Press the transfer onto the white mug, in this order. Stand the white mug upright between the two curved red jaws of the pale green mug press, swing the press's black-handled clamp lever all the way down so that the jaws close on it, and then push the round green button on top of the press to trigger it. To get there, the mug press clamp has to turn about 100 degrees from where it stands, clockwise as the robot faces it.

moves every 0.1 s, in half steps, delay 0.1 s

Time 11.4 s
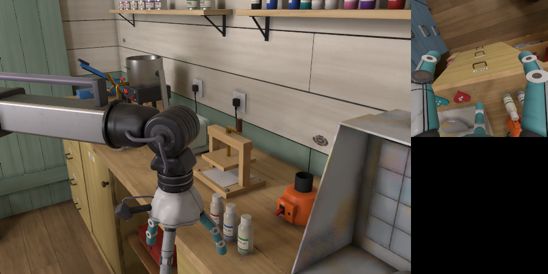C520 R487606384500600500522500597142t500418647i571541647m429541647e464545391

hold
R496500510498498496500t500504500i497498500m503498500
R491500524497492488500t500507500i494497500m506497500
R484496545495486480500t500510500i492495500m508495500
R477494561493482472500t500510500i492495500m508495500
R473490575491480470500t500505501i492495502m508495502
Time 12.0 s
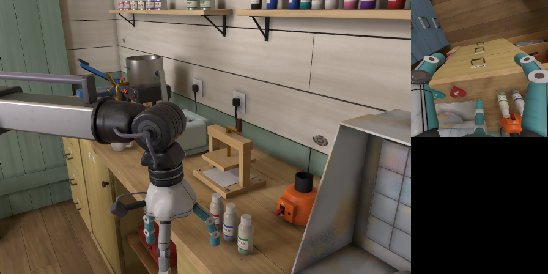C520 R485606390510599497516501599130t500427647i563536647m437536647e458545397

R468486581489478468500t500495500i501501500m499501500
R470484589489474470500t500497499i500500499m500500499
R466480595489474472500t500502499i500500499m500500499
R466480603487472473500t500505500i500500499m500500499
R463480607487470475500t500514502i485492502m515492502
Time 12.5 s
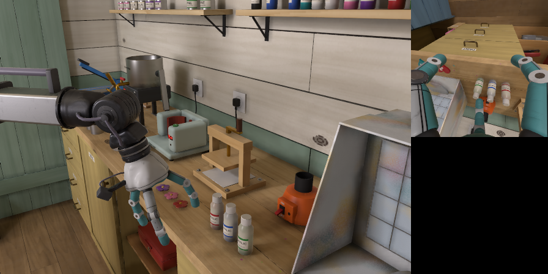C520 R478602412536593494496509600123t500430647i559534647m440534647e434545418

R463482611487468481500t500502500i499500500m501500500
R463486612489470485500t500506500i492495501m508495501
R463490612490470492500t500495499i506503499m494503499
R463494612492468498500i505503499m495503499
R465500613494468502500
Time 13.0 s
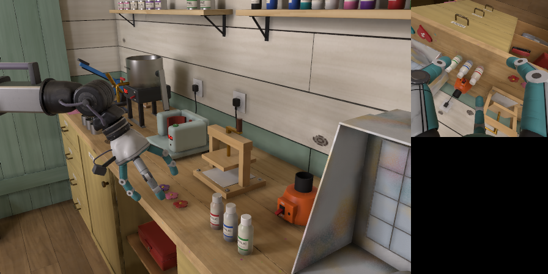C520 R468598443550587497468522592115t500434647i556532648m444532648e413545446

R467506613498466506500
R465510613502466508500
R465510611505466512500
R465510611505464512500
R467510611507464512500
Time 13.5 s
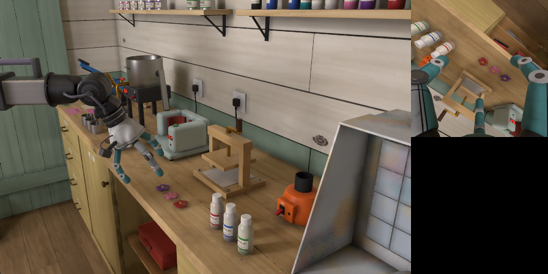C520 R459600472542590511441518579119t500432647i558534647m441534647e408545463

R463508612507464512500
R461506610507464514500
R459504608507462514500
R459504606507462514500
R457502604509462516500
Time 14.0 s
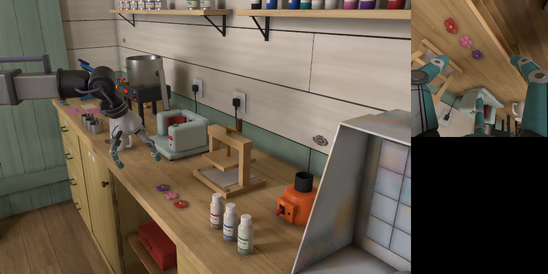C520 R449602498527593526420507559119t500432647i558534647m441534647e408545475

R458500602511464517500
R460498600511464517500
R460496602511464517500
R463494607511464519500
R465492609511464519500
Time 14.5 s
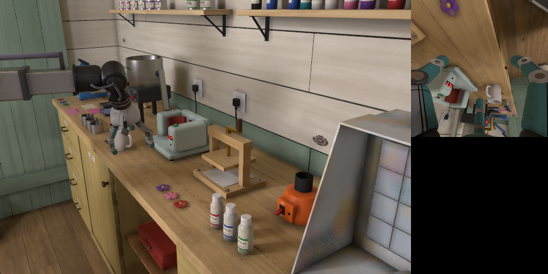C520 R438601524503592538405491531119t500432647i559534647m441534647e412545491

R469488611511464517500
R471486613513464515500
R475482615515464515500
R477480613515466515500
R479478607515470513500
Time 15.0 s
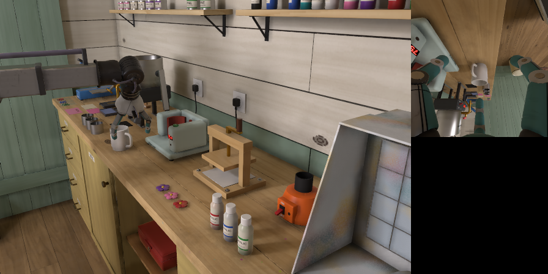C520 R430598553477587545403476498119t500432647i559534647m441534647e420545512

R482478595516474511500
R489480576512478509500
R494484556510484506500
R495490532506492504500
R497496514504496502500
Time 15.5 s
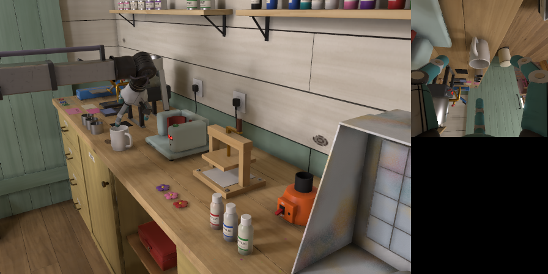C520 R426594573462580547408470476119t500432647i558534647m441534647e428545531

R500498502
hold
R500500498
hold
R500502498
R500510500e500512498
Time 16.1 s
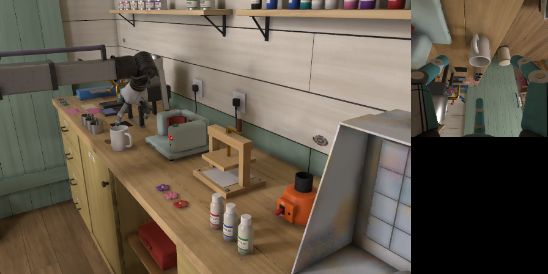C520 R425593574461579547408469475119t500432647i559534647m441534647e428545532

R500526500e500526500
R500542500e500540502
R500556500e498548502
R500560500e496548504
R500558500e498548504
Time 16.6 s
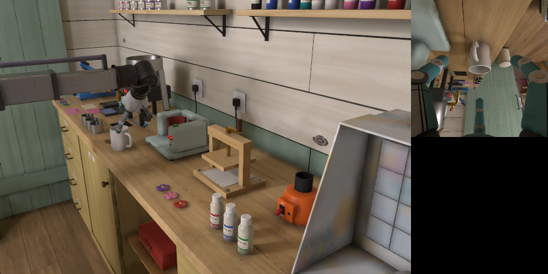C520 R425602574461579547408470475119t500432647i559534647m441534647e428552532

R500556498e498548502
R500554498e500546500
R500548500e502546498
R500534500e504540496
hold
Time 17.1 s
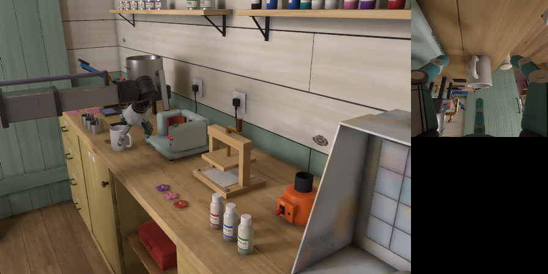C520 R425615574461579547408470475119t500432647i559534647m441534647e428566532

hold
hold
hold
hold
R487500517
R472502535
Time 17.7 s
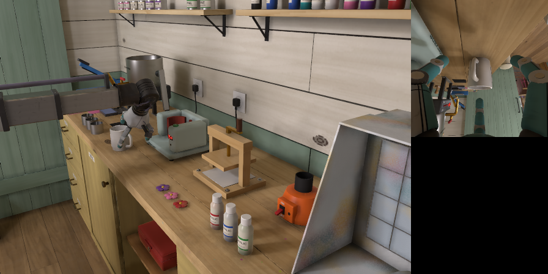C520 R425615574461579547408469475119t500432647i559534647m441534647e428567533

R456502554498500500500
R449504560496500498500
R449508560494500496500
R456512552492500494500t500503500
R470516537490500492500t500507500i497498500m503498500
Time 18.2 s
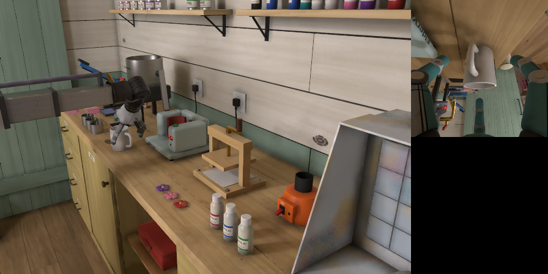C520 R415616586462581545408470476119t500432647i559534647m441534647e419567543

R481516523488500489500t500510500i494496500m506496500
R491514512490500492500t500510500i491495500m509495500
R494512508490500492500i491494500m509494500
R498510504492500494500t500504500i492495500m508495500
R498508502494500494500t500503500i496498500m504498500
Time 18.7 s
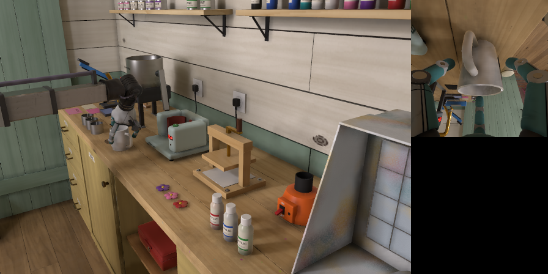C520 R411621592469587538405476478096t500445647i549528647m451528647e411567553

Rt500494500
Rt500499500i493496500m507496500
Rt500499500i499499500m501499500
Rt500505500i497498500m503498500
Rt500505500i496498500m504498500
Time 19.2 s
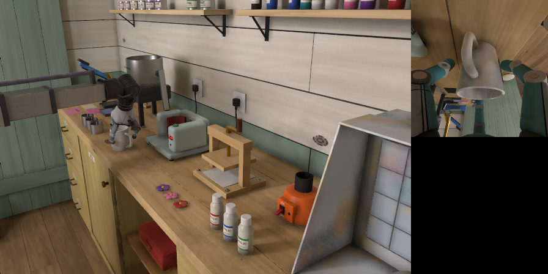C520 R411622592471589536405477479088t500444647i543525647m457525647e410567553

hold
Rt500504500i496498500m504498500
Rt500504500i500500499m500500499
Rt500505500
Rt500505500
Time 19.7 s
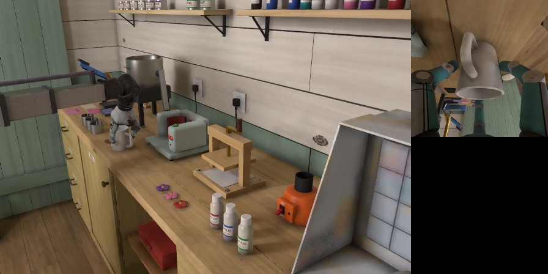C520 R410622592471589536405477479080t500452647i541524646m458524646e410567553

Rt500505499
Rt500505499
Rt500502499i497498500m503498500
Rt500506499i491495499m509494499
Rt500510499i486492498m515491498
Rt500511498i485492497m515491497
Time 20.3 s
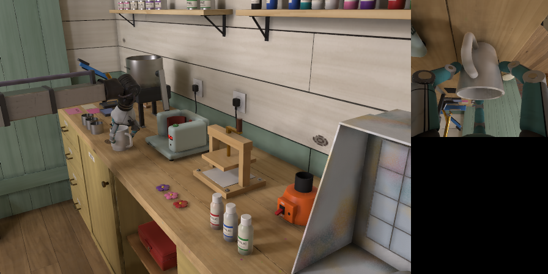C520 R411622592471589536405477479075t500456646i540523646m460523646e410567554

Rt500511498
hold
hold
R500494500
R500482500e500482502
R500466500e500466502
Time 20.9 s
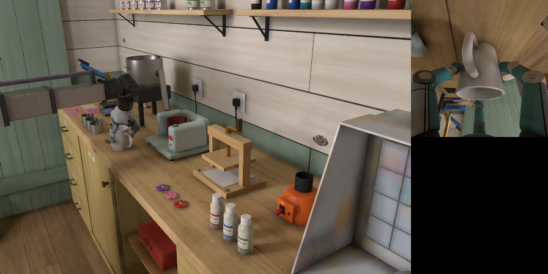C520 R411621592471589536405477479073t500457646i539523646m461522646e410566554

R498458498e500458502
R500460498e502462500
R500476498e500476502
hold
R500500500
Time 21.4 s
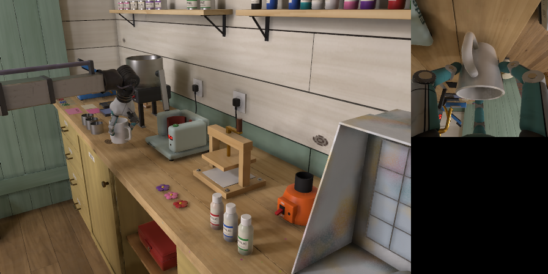C520 R410613592471589536405477479073t500457646i539523646m461522646e410558553

hold
Ri486491497m514493497
R500498500498502500500
R502496496502506502500
R506494494506514502500
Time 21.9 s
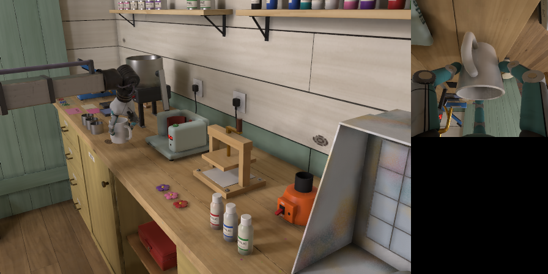C520 R411613592471589536405477480073t500456646i540522646m461522646e410558554

R513490489510522504500
R515486487512530507500
R521488483508534506500
R523492483502538508500
R523498485498538508500
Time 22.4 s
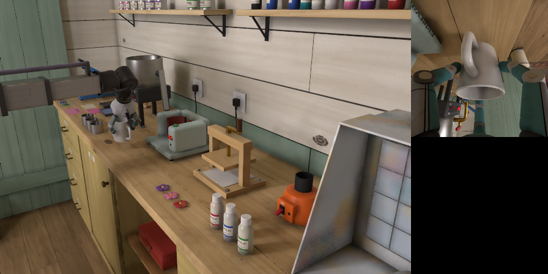C520 R415610589478584549404472504073t500456646i540522646m461522646e410558544

R523502485496538506500
R523504485496540504500
R521506487494540502500
R519506487496540500500i485493497m512493498
R521506487496540498500
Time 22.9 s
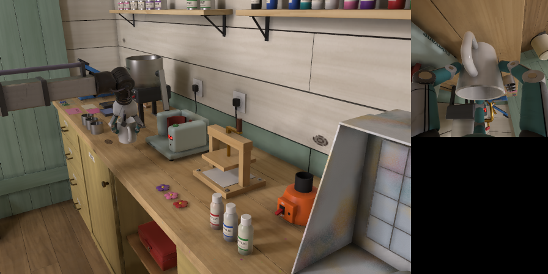C520 R421611586492586551412470537073t500456646i540522646m461522646e406558539

R521504487496540496500
R521500489496538494500
R523498489498538494500
R525498487500540494500
R527498487502540496500
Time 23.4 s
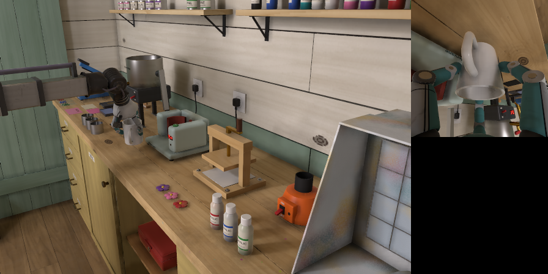C520 R428612583513587548429474566073t500456646i539523646m461522646e400558538

R526496489504540496500
R530492491504540496500
R534492491506540496500
R536492494506538498500
R538496498504538500500
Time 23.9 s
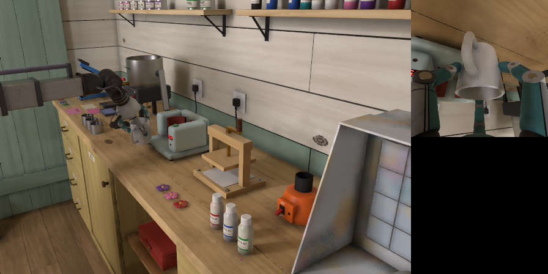C520 R435610581530584545452473584073t500456646i539523646m461522646e398558537

R538498502502536500500
R540498506500536500500
R546500508500534500500
R554500512498532500500
R563502519498526500500
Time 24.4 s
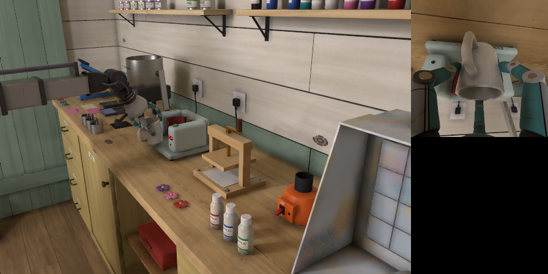C520 R448610582544584533483472594073t500456646i539523646m461522646e403558545

R569502525496516500500
R565502529496508502500
R557502530
R547504528498500504500i486491497
R539506526498500506500
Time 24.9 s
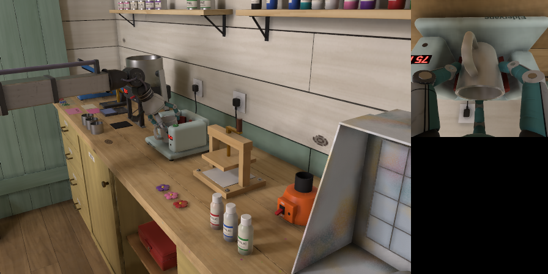C520 R462611588545585527491474596073t500456646i539523646m461522646e415558554

R529508519496500508500
R520508511496500508500
R510508504496500508500
R506506502496500508500
R502506502496500506500
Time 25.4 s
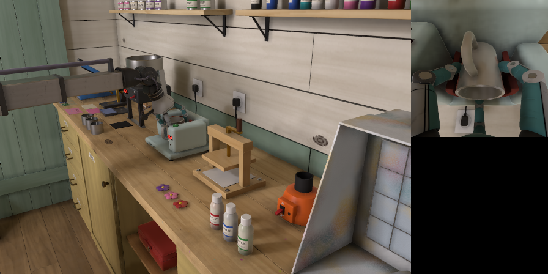C520 R468613592539589524493477597073t500456646i540522646m461522646e426558561

R502506500496500506500
R500504500
hold
hold
R500502500t500507499i491494498m508495499
Rt500502500i498499500m502499500
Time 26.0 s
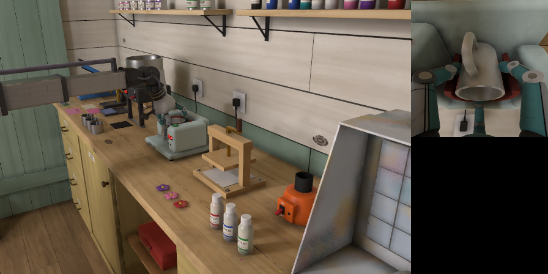C520 R468614592537590522493479598073t500457646i539523646m461522646e427558562

Rt500499500i501500500m499500500
hold
Rt500499500i501499500m500500499
Rt500499500i501500500m500501500
Rt500496500i504502500m498502500
Rt500491500i507504500m494504500
Rt500490500i507504500m492505500
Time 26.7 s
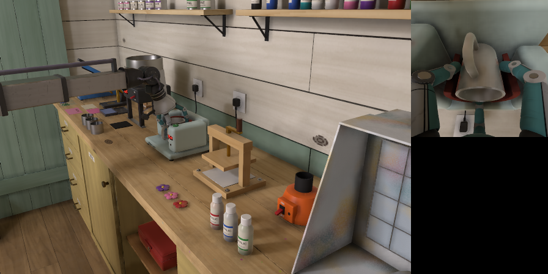C520 R468614592537590522493479598081t500453646i543525646m458524646e427559562

Rm495503500
Rt500495500i502501500
R500498498
R500496498502500498500m500500501
R500490498504500492500
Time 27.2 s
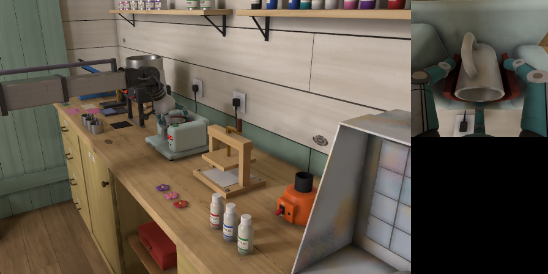C520 R468614592537590522494479598095t500444647i548528646m452528646e427559563

R498482496509500486500
R496476496511498482500
R486472491513498479500
R467466483515500475500
R443462477517500473500t500502500i497498501m502499500
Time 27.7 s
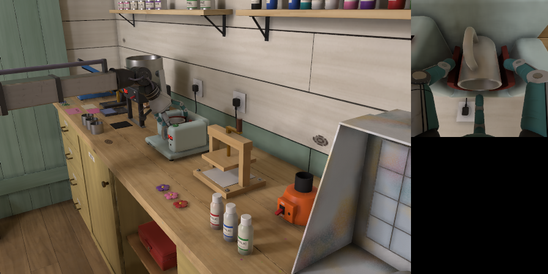C520 R466608591551581530489471595096t500443647i548528646m452528647e416558556

R423460485517500475500t500507500i494497500m505497500
R420464495513500477500t500510500i492495500m507496500
R430470503509500482500t500511500i491495500m509495500
R448480506506498490500t500510500i490494500m510494500
R474490503504500496500t500510500i490494500m510494500
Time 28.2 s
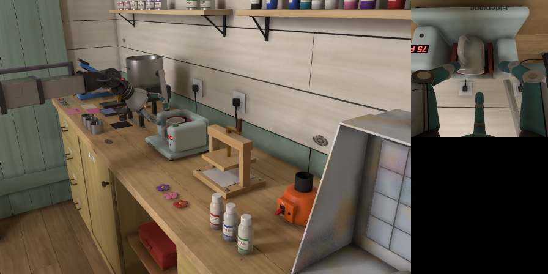C520 R449600589564567539483463591072t500456647i538522647m461522647e392559548

R492496502t500510500i490494500m510494500
Rt500511500i490494500m510494500
Ri497499500m507496500
Rt500504499i495497499m506497498
Rt500501500i498499500m502499500
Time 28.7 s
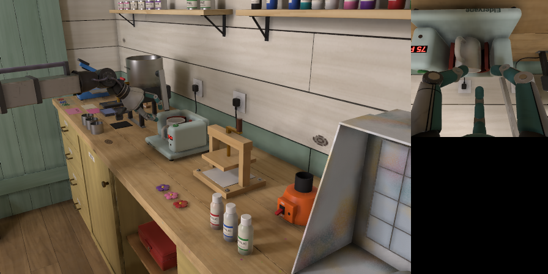C520 R448599590564566539483462591044t500470646i526515646m475514646e391559548

R500498500t500501500i499499500
R500486500t500504499i496498499m505497499e500488498
R500470500t500501500i499499500m501499500e500470498
R500454498t500501500i499499500m502499500e500456498
R500448498t500504499i494497498m506497498e498452498
R500452500t500501500i499500500m499500500e500454500
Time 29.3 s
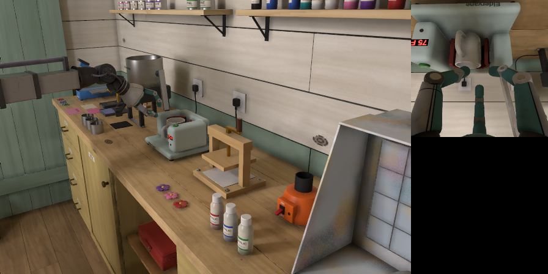C520 R448594590564566539483462591039t500472646i524514646m477513646e391554548

R500466500t500502499i497499499m503499499e500466500
Rt500499501i502501501m497502501
Ri502501501
hold
hold
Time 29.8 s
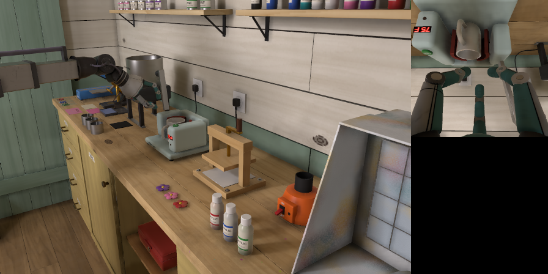C520 R448587590564566539483462591036t500473646i522513646m478513646e391547548

R481486513504500492500
R463472528509500484500t500504500i497498500m503498500
R446456548513502477500t500505500
R441444562515502471500t500505500i496498500m504498500
R445438576517502469500t500505500i496498500m504498500
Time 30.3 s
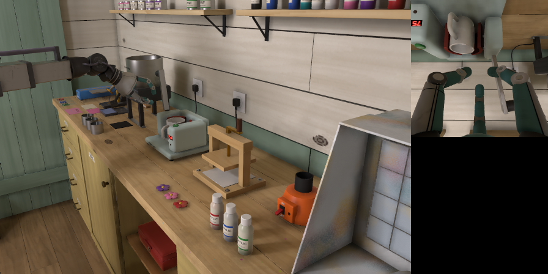C520 R440581597572556542480459589031t500477646i521512646m479512646e378547553

R452438586517502471500t500505500i496498500m504498500
R470448597515500477500t500505500i496498500m504498500
R487458606511500480500t500505500i496498500m504498500
R511476607507500488500t500505500i496498500m504498500
R532492599t500505500i496497500m504497500
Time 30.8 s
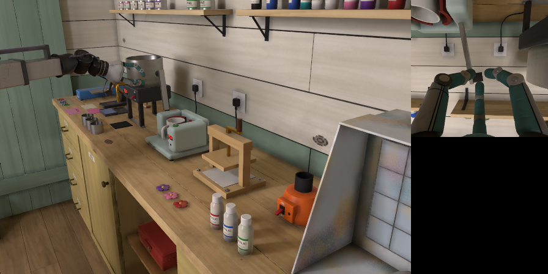C520 R432568617581535547471454584019t500484647i516509646m484509646e369547568

R557498571t500505500i496497500m504497500
R571496535502502498500t500505500i496497500m504497500
R569486489504506494500t500505500i496497500m504498500
R560480453504510490500t500505500i496498500m504498500
R553476426505512488500t500504500i496498500m504498500
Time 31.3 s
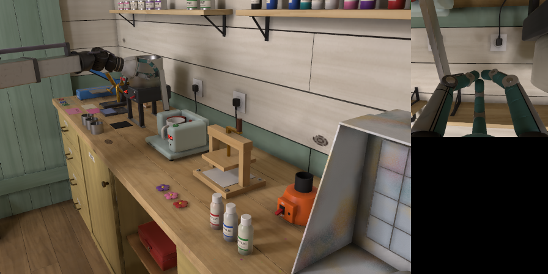C520 R447565631584530545472453584003t500493647i509505647m491506647e383547581

R556476412506512490500i495497500m504497500
R558486406504512494500t500501499i497498499
R558498400500514498500t500505498i494496497m506496497
R560514401496510506500i494496496
R558528404495504514500
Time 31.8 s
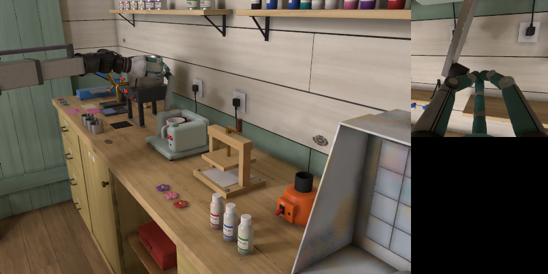C520 R461562608590525537479452585000t500494647i507504647m493504648e392547564

R554544412493500522500
R547554422489500526500
R539558438489500528500
R532556451489500528500
R524550465489500526500t500505497i495497497
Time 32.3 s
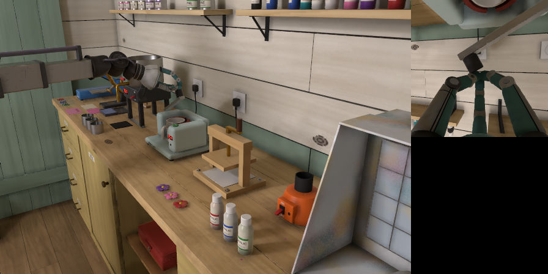C520 R473573589584543534488455589000t500494647i507504647m493505647e403547551

R517544473491500524500m505497497
R513540479491502522500t500504497i491492493m509492493
R511540482491502520500t500504497i486486490m515487489
R513538487491502518500
R512536491493502516500t500497503m518485488
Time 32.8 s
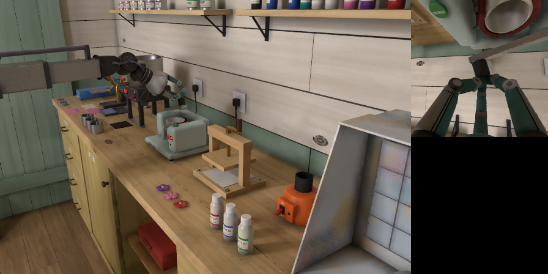C520 R476582583575558531494459591010t500509638i502516646m490511649e412546548

R512534493491502516500t500493507i494478494m515487491
R508506504500500500500
R508502510t500487510i499477497m511487494
hold
Rm510490494
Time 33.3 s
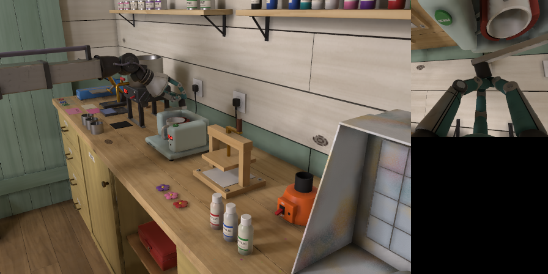C520 R476583582573560532494459591015t500512636i501521647m491509649e412547547

Ri497479495
R512502507498502498500
R510490510500504492500
R498482508503506488500
R476482501500504490500t500494506i495480495m512492494
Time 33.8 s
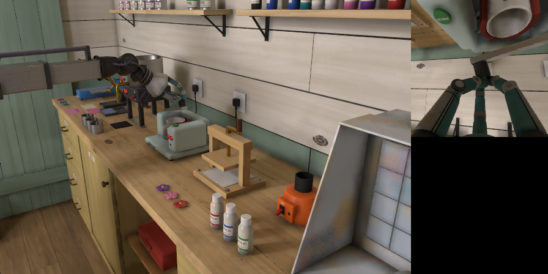C520 R476582583575558531494459591010t500509638i502518647m491506649e411547548

R447492486t500489507i501486499m506498498
R421506473498498504500t500498504i493482494m514495493
R411522468495490512500t500490505i500488498m507500497
R417530470491482518500i500489498
R433536475487474519500
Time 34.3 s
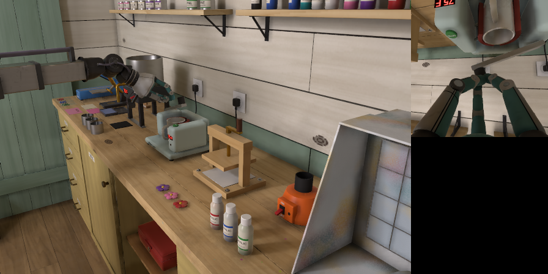C520 R462583579575558531493460591004t500505642i504513649m489501649e398547543

R453536482485470519500t500495503i494488495m512499495
R468532489487470517500t500500501i489486491m517496492
R480524491491472516500t500501501i487485490m519496491
R488518495493476512500t500497503i493489494m513499495
R494512498496482510500t500494503i497491496m510501496
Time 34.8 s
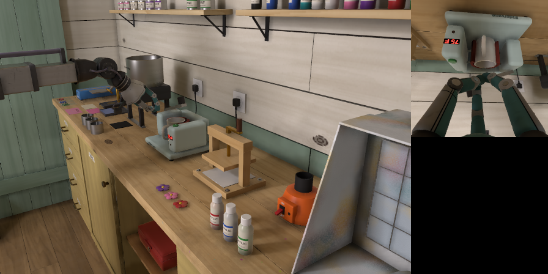C520 R449591574555573541475467591001t500504642i504510649m489499649e397547533

R496506500498488506500t500493503i497492497m509501497
Rm510501496
Rt500495503i495491496m512501496
Rt500495502m512500495
Ri495492496
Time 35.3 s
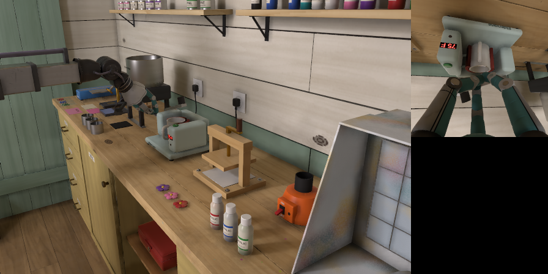C520 R448593574549575544469468590000t500501641i505509649m489498648e399546532

hold
R500504500
R500514500i496493496e500514500
R500530500t500495502e500530500
R500544500i496494497e502542500
R500558500i496494497e504548502
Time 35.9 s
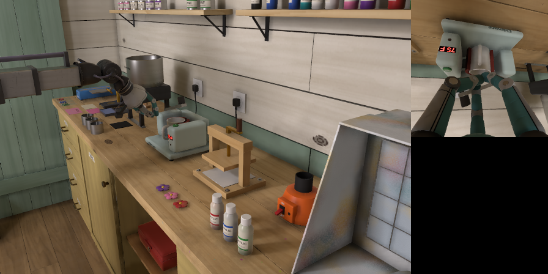C520 R448597574549575544469468590000t500501641i505508648m489498648e399549532

R500562498t500495503m512502496e506548504
R500558500e504548504
R500554500e502548500
R500556500i497495497e502546502
R500554498e502546500
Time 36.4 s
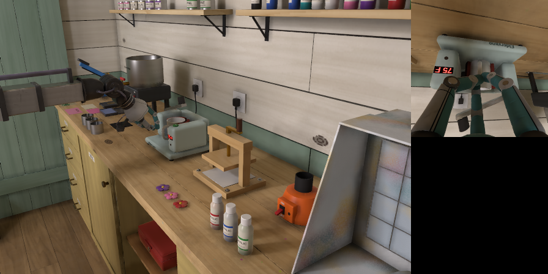C520 R448611574548577543470469590000t500500641i505508648m489497648e399564533

R500550500t500495503e498548498
R500536500e494542496
R500520500t500494503i497496498e496524498
hold
hold
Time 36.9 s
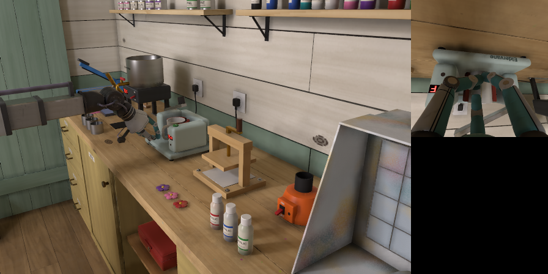C520 R448619574549575544469468590000t500500641i505508648m489497648e399572532

Rt500495502i497497498m510499496
Rt500491503i500499499m507500497
R502500500t500485504i506502500m501504498
R506500502t500482505i510505501m497508499
R508500504t500484504i509503501m497508499
R508500506t500493502i506501500m498508500
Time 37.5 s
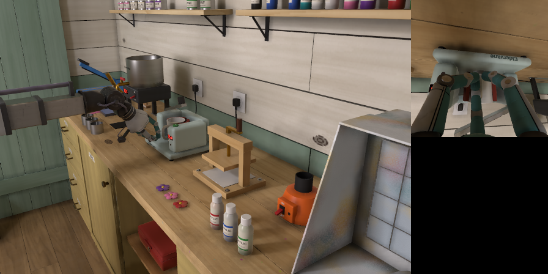C520 R449619575549575544469468590013t500484644i511511648m488501646e400572533

R508500506t500499500i502499499
R508500506t500502501i500499499
R508500506i499499499
R506500506t500502501
R504500504i499498499
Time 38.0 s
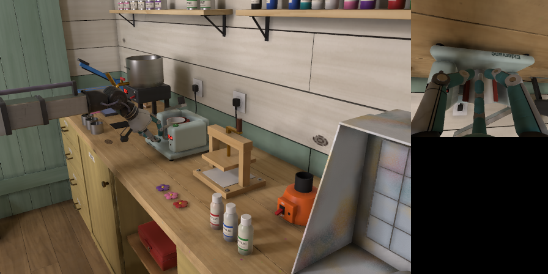C520 R451619576549575544469468590017t500482646i514510648m487507647e401572534

R504500504t500501500
R504500504t500501500m500501500
R506500504
R504500504
R506500504t500501501
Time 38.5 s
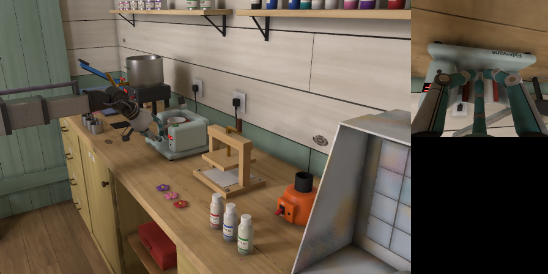C520 R452619577549575544469468590015t500484646i514508647m488507646e402572535

R504500504
R504500504m499501501
R504500504m498501501
Rm497501501
Rm496502502
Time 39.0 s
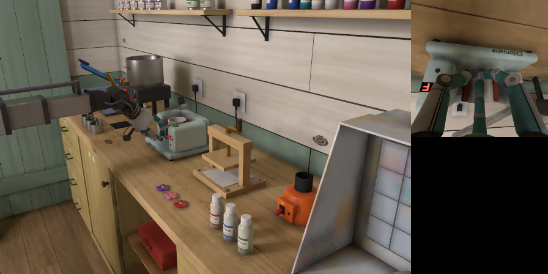C520 R453618578549575544469468590013t500485647i514508647m490506646e403572536

hold
Rm495503502
Rt500502500i499499500m498501502
R496494494502500496500t500506500i496497500m502499501
R489486485506500492500i496497500m502498501
R487476479511500488500t500506500i495497500m504497500
R491470480515500485500t500506500i495497500m505497500
R495468486515500485500i495497500m505497500
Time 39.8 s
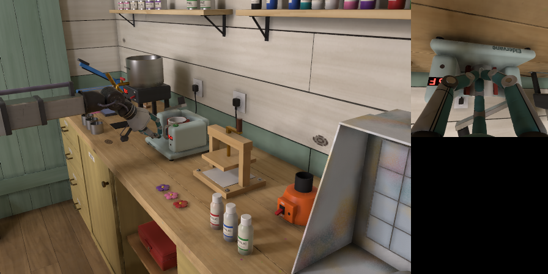C520 R451614575555568549467464587002t500492647i508505647m492504647e398572530

R496472490513500487500t500502499m503499499
R500482496t500506497i494496496m507496496
R500492498502500496500t500507497i494496496
hold
hold
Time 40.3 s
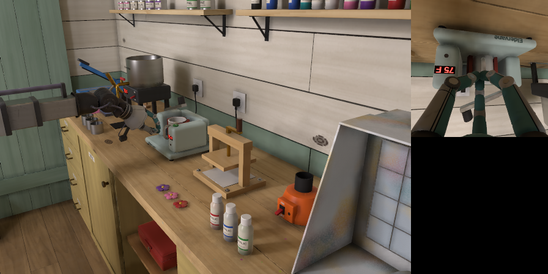C520 R451610574559561553464462585000t500494648i507504647m494504647e395572527

hold
R500492500e500492500
R500478500e500478500
R500462500t500505497e500462500
R500448500e498456498
R500438500m506497497e496452496
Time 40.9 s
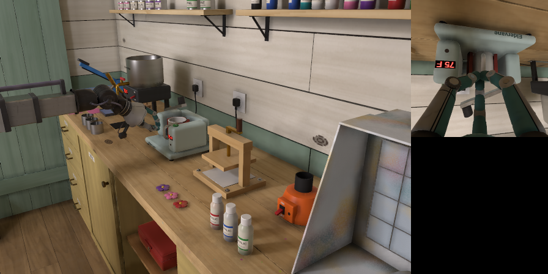C520 R451605574559562552464462585000t500494647i507504647m494504647e395566527

R500440500i495497497e496452496
R500442500m505497497e498452498
R500446500e500452498
R500446498e500454498
R500448498498500504500e500454500
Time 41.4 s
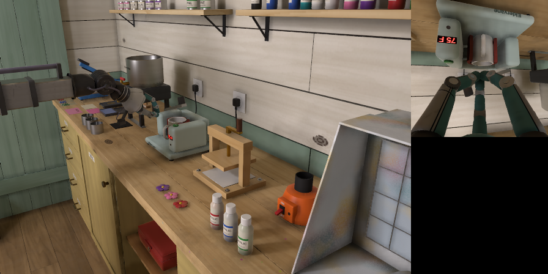C520 R451593574560560553464461585000t500494647i507505647m494505647e394556526

R500456500t500504498e504452502
R500472500e504466504
Rm505497497
hold
Rt500504497
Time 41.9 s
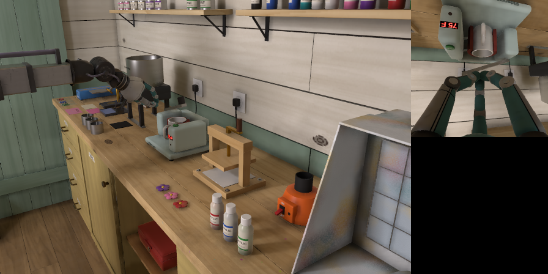C520 R451584574559562553464461585000t500494647i507505647m494505647e395546527

hold
hold
R502494502502508496500
R504490502502516494500
R508482506504526490500m505498497
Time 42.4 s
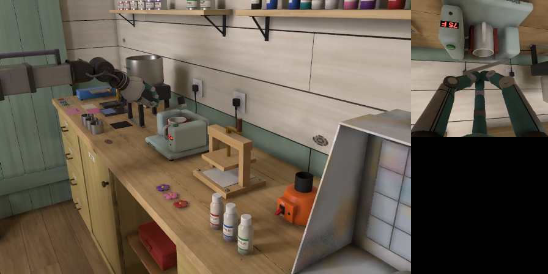C520 R451583574563560550468461586000t500493647i507504647m494504647e393546528

R516476511507532488500
R527470519511534484500t500504498
R539468526511532484500
R558470537511526486500
R574476545509518488500
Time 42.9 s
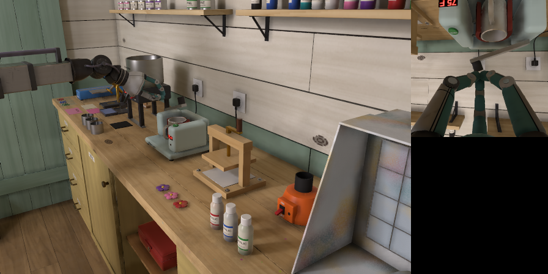C520 R460576579580548535486457589000t500493647i507504647m494505647e392546541

R576486543
R565496535502504498500
R545508518498502504500
R530518503496500510500
R516522495495500512500
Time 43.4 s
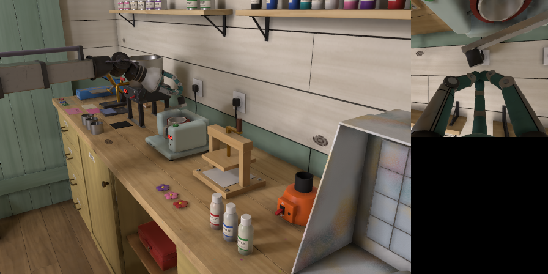C520 R474576586582547532490456589000t500493647i507504647m494505647e404546550

R510520494495500512500
R506518494496500510500
R506518492498500510500i495498497
R506516490498500510500
R506516490496500508500
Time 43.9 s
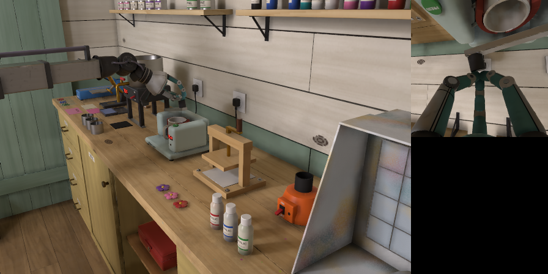C520 R476581584577557530495459591000t500493647i507505647m494505647e411546549

R504514492496500508500
R504514492498500508500
R502514492498500508500
R504512494498500508500
R502512496498500508500
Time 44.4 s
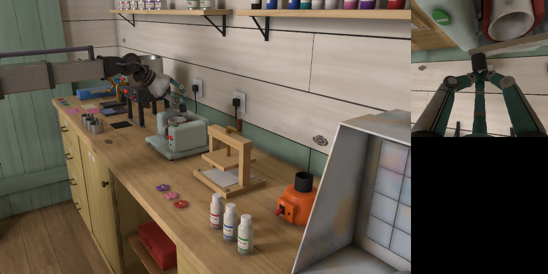C520 R477585582573562529497461592000t500493647i507505647m494505647e413546549

R502512496498500506500
R502510496498500506500
R502510498498500506500
R502510498498500506500
R502508498498500506500
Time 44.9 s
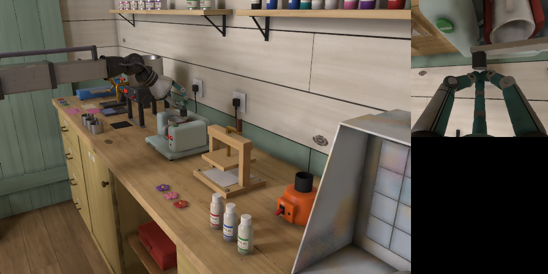C520 R478588582569567527499463593000t500493647i507505647m494505647e416546549

R502508496498500504500
R502508496498500504500
R502508498498500504500
R502508498498500504500t500504497i493496496m507496496
R502508498498500504500t500508496i488493493m511493493
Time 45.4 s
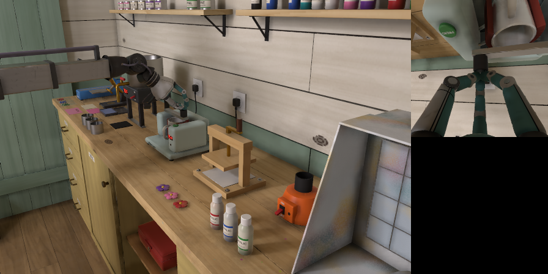C520 R478589581567570526501464593000t500495646i506505647m494505647e418546549

R500508498498500504500t500510495i486491491m514491491
R500506500500500504500t500510495
Ri486490491m515490491
hold
Rt500510495
R500502500500500500500
R494492496502500494500i486489491m515489490
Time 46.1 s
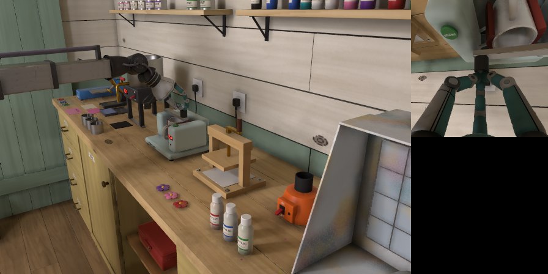C520 R478590581565571526501465594000t500496645i506506646m494506647e419546549

R489484485505500488500t500510495
R476490461502500494500
R469504441498500504500
R471522441495500514500t500512494
R478530453493500520500
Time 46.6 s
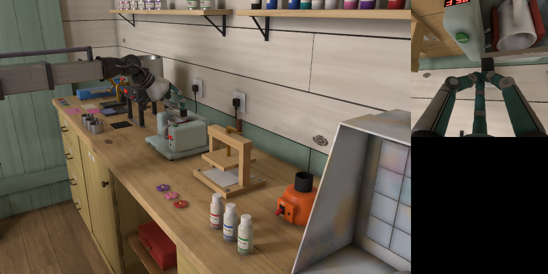C520 R473589572567569526500464593000t500495646i506505647m494505647e413547540

R487530469491500522500
R493526482491500520500
R498520494493500516500
R500516498495500512500t500506497i493494496m508494496
R500514498498500510500t500503498i496496497m505496497
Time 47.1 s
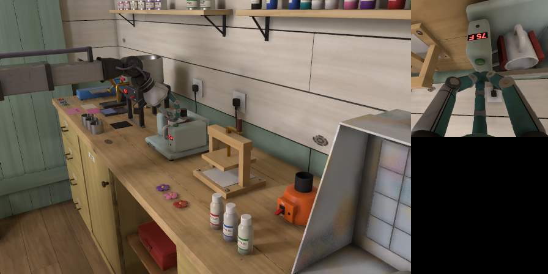C520 R471596566555581522505471595000t500495647i506505647m494505647e417546539

R500512498498500510500
R502510500496500508500i495497497
R502508500496500508500i495497497
R500508500498500506500
R500506500498500506500m505497497
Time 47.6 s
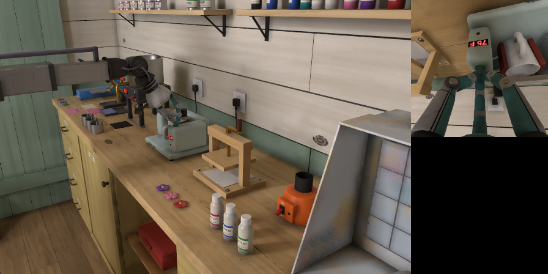C520 R471599566549585519507474596000t500494647i507505647m494505647e420546540

R500506500498500506500
R502506500498500506500
R500506500t500505497i493495496m507495496
R500504500498500504500t500509495i489492493m512492492
Rt500512493i485490490m516490489
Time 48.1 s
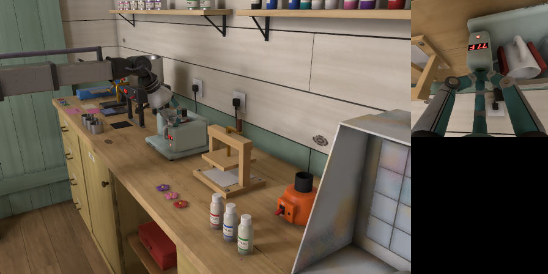C520 R470600566545587518508476597000t500495646i506506647m493505647e423547541

Rt500511494
Rm515490490
hold
hold
R500494500502500494500
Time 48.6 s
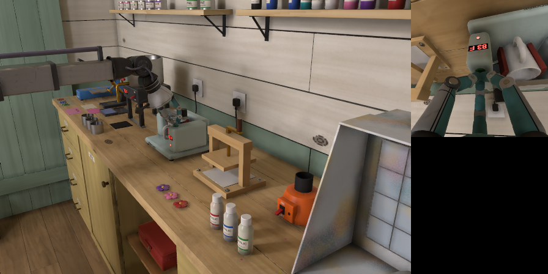C520 R470600566545588517509476597000t500496646i505505647m494505647e423546541

R496486498507500486500t500510495i487490491m515490491
R490476494509500478500t500491504i504500501m498500501
R479472487509500476500t500454508i538520507m462521507
R455478476507500482500t500433502i556531503m441534501
R433488465504500490500t500440496i556532497
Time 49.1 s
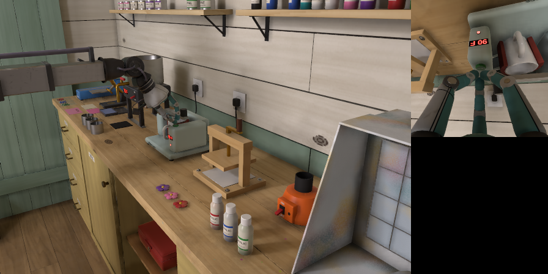C520 R469596565555581522505471595018t500481651i514508650m486508650e415546537

R420494458t500465493i536521493m465520492
R416496458t500484495i517510494
R420498460500500498500
R427500465
R443500470
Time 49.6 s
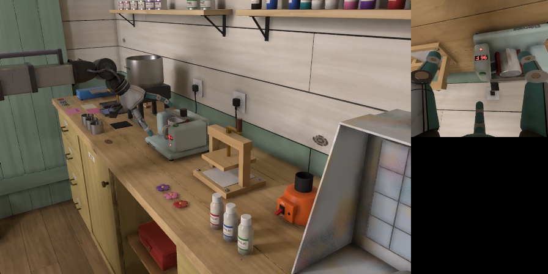C520 R448594554559578523504469595142t500418647i571541647m430541647e391546525

R457502478
R477502487t500501500
hold
R500500500
hold
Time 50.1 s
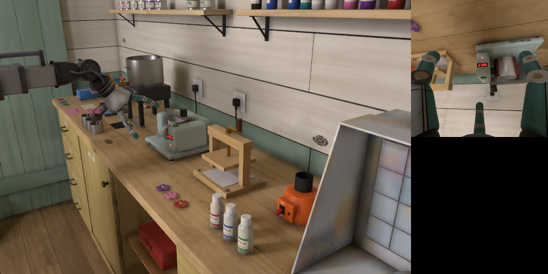C520 R440594550558578523504469595142t500418646i571541646m430541647e385546521

hold
hold
hold
hold
hold
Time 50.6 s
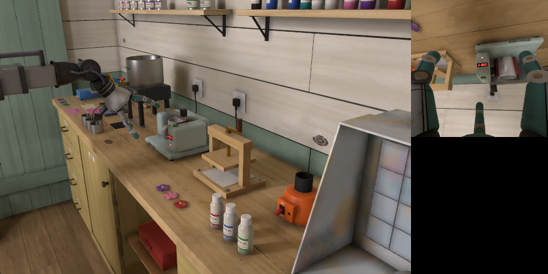C520 R440594551559578523504469595142t500418646i571541646m430541647e385546521

hold
hold
hold
hold
hold
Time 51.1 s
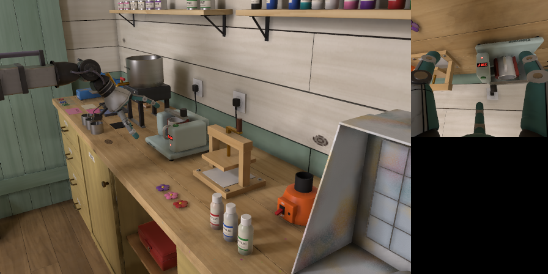C520 R440594551559578523504469595142t500418646i571541646m430541647e385546521

hold
hold
hold
hold
hold
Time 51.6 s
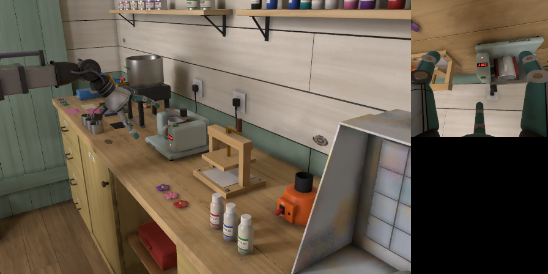C520 R440594551559578523504469595142t500418646i571541646m430541647e385546521

done
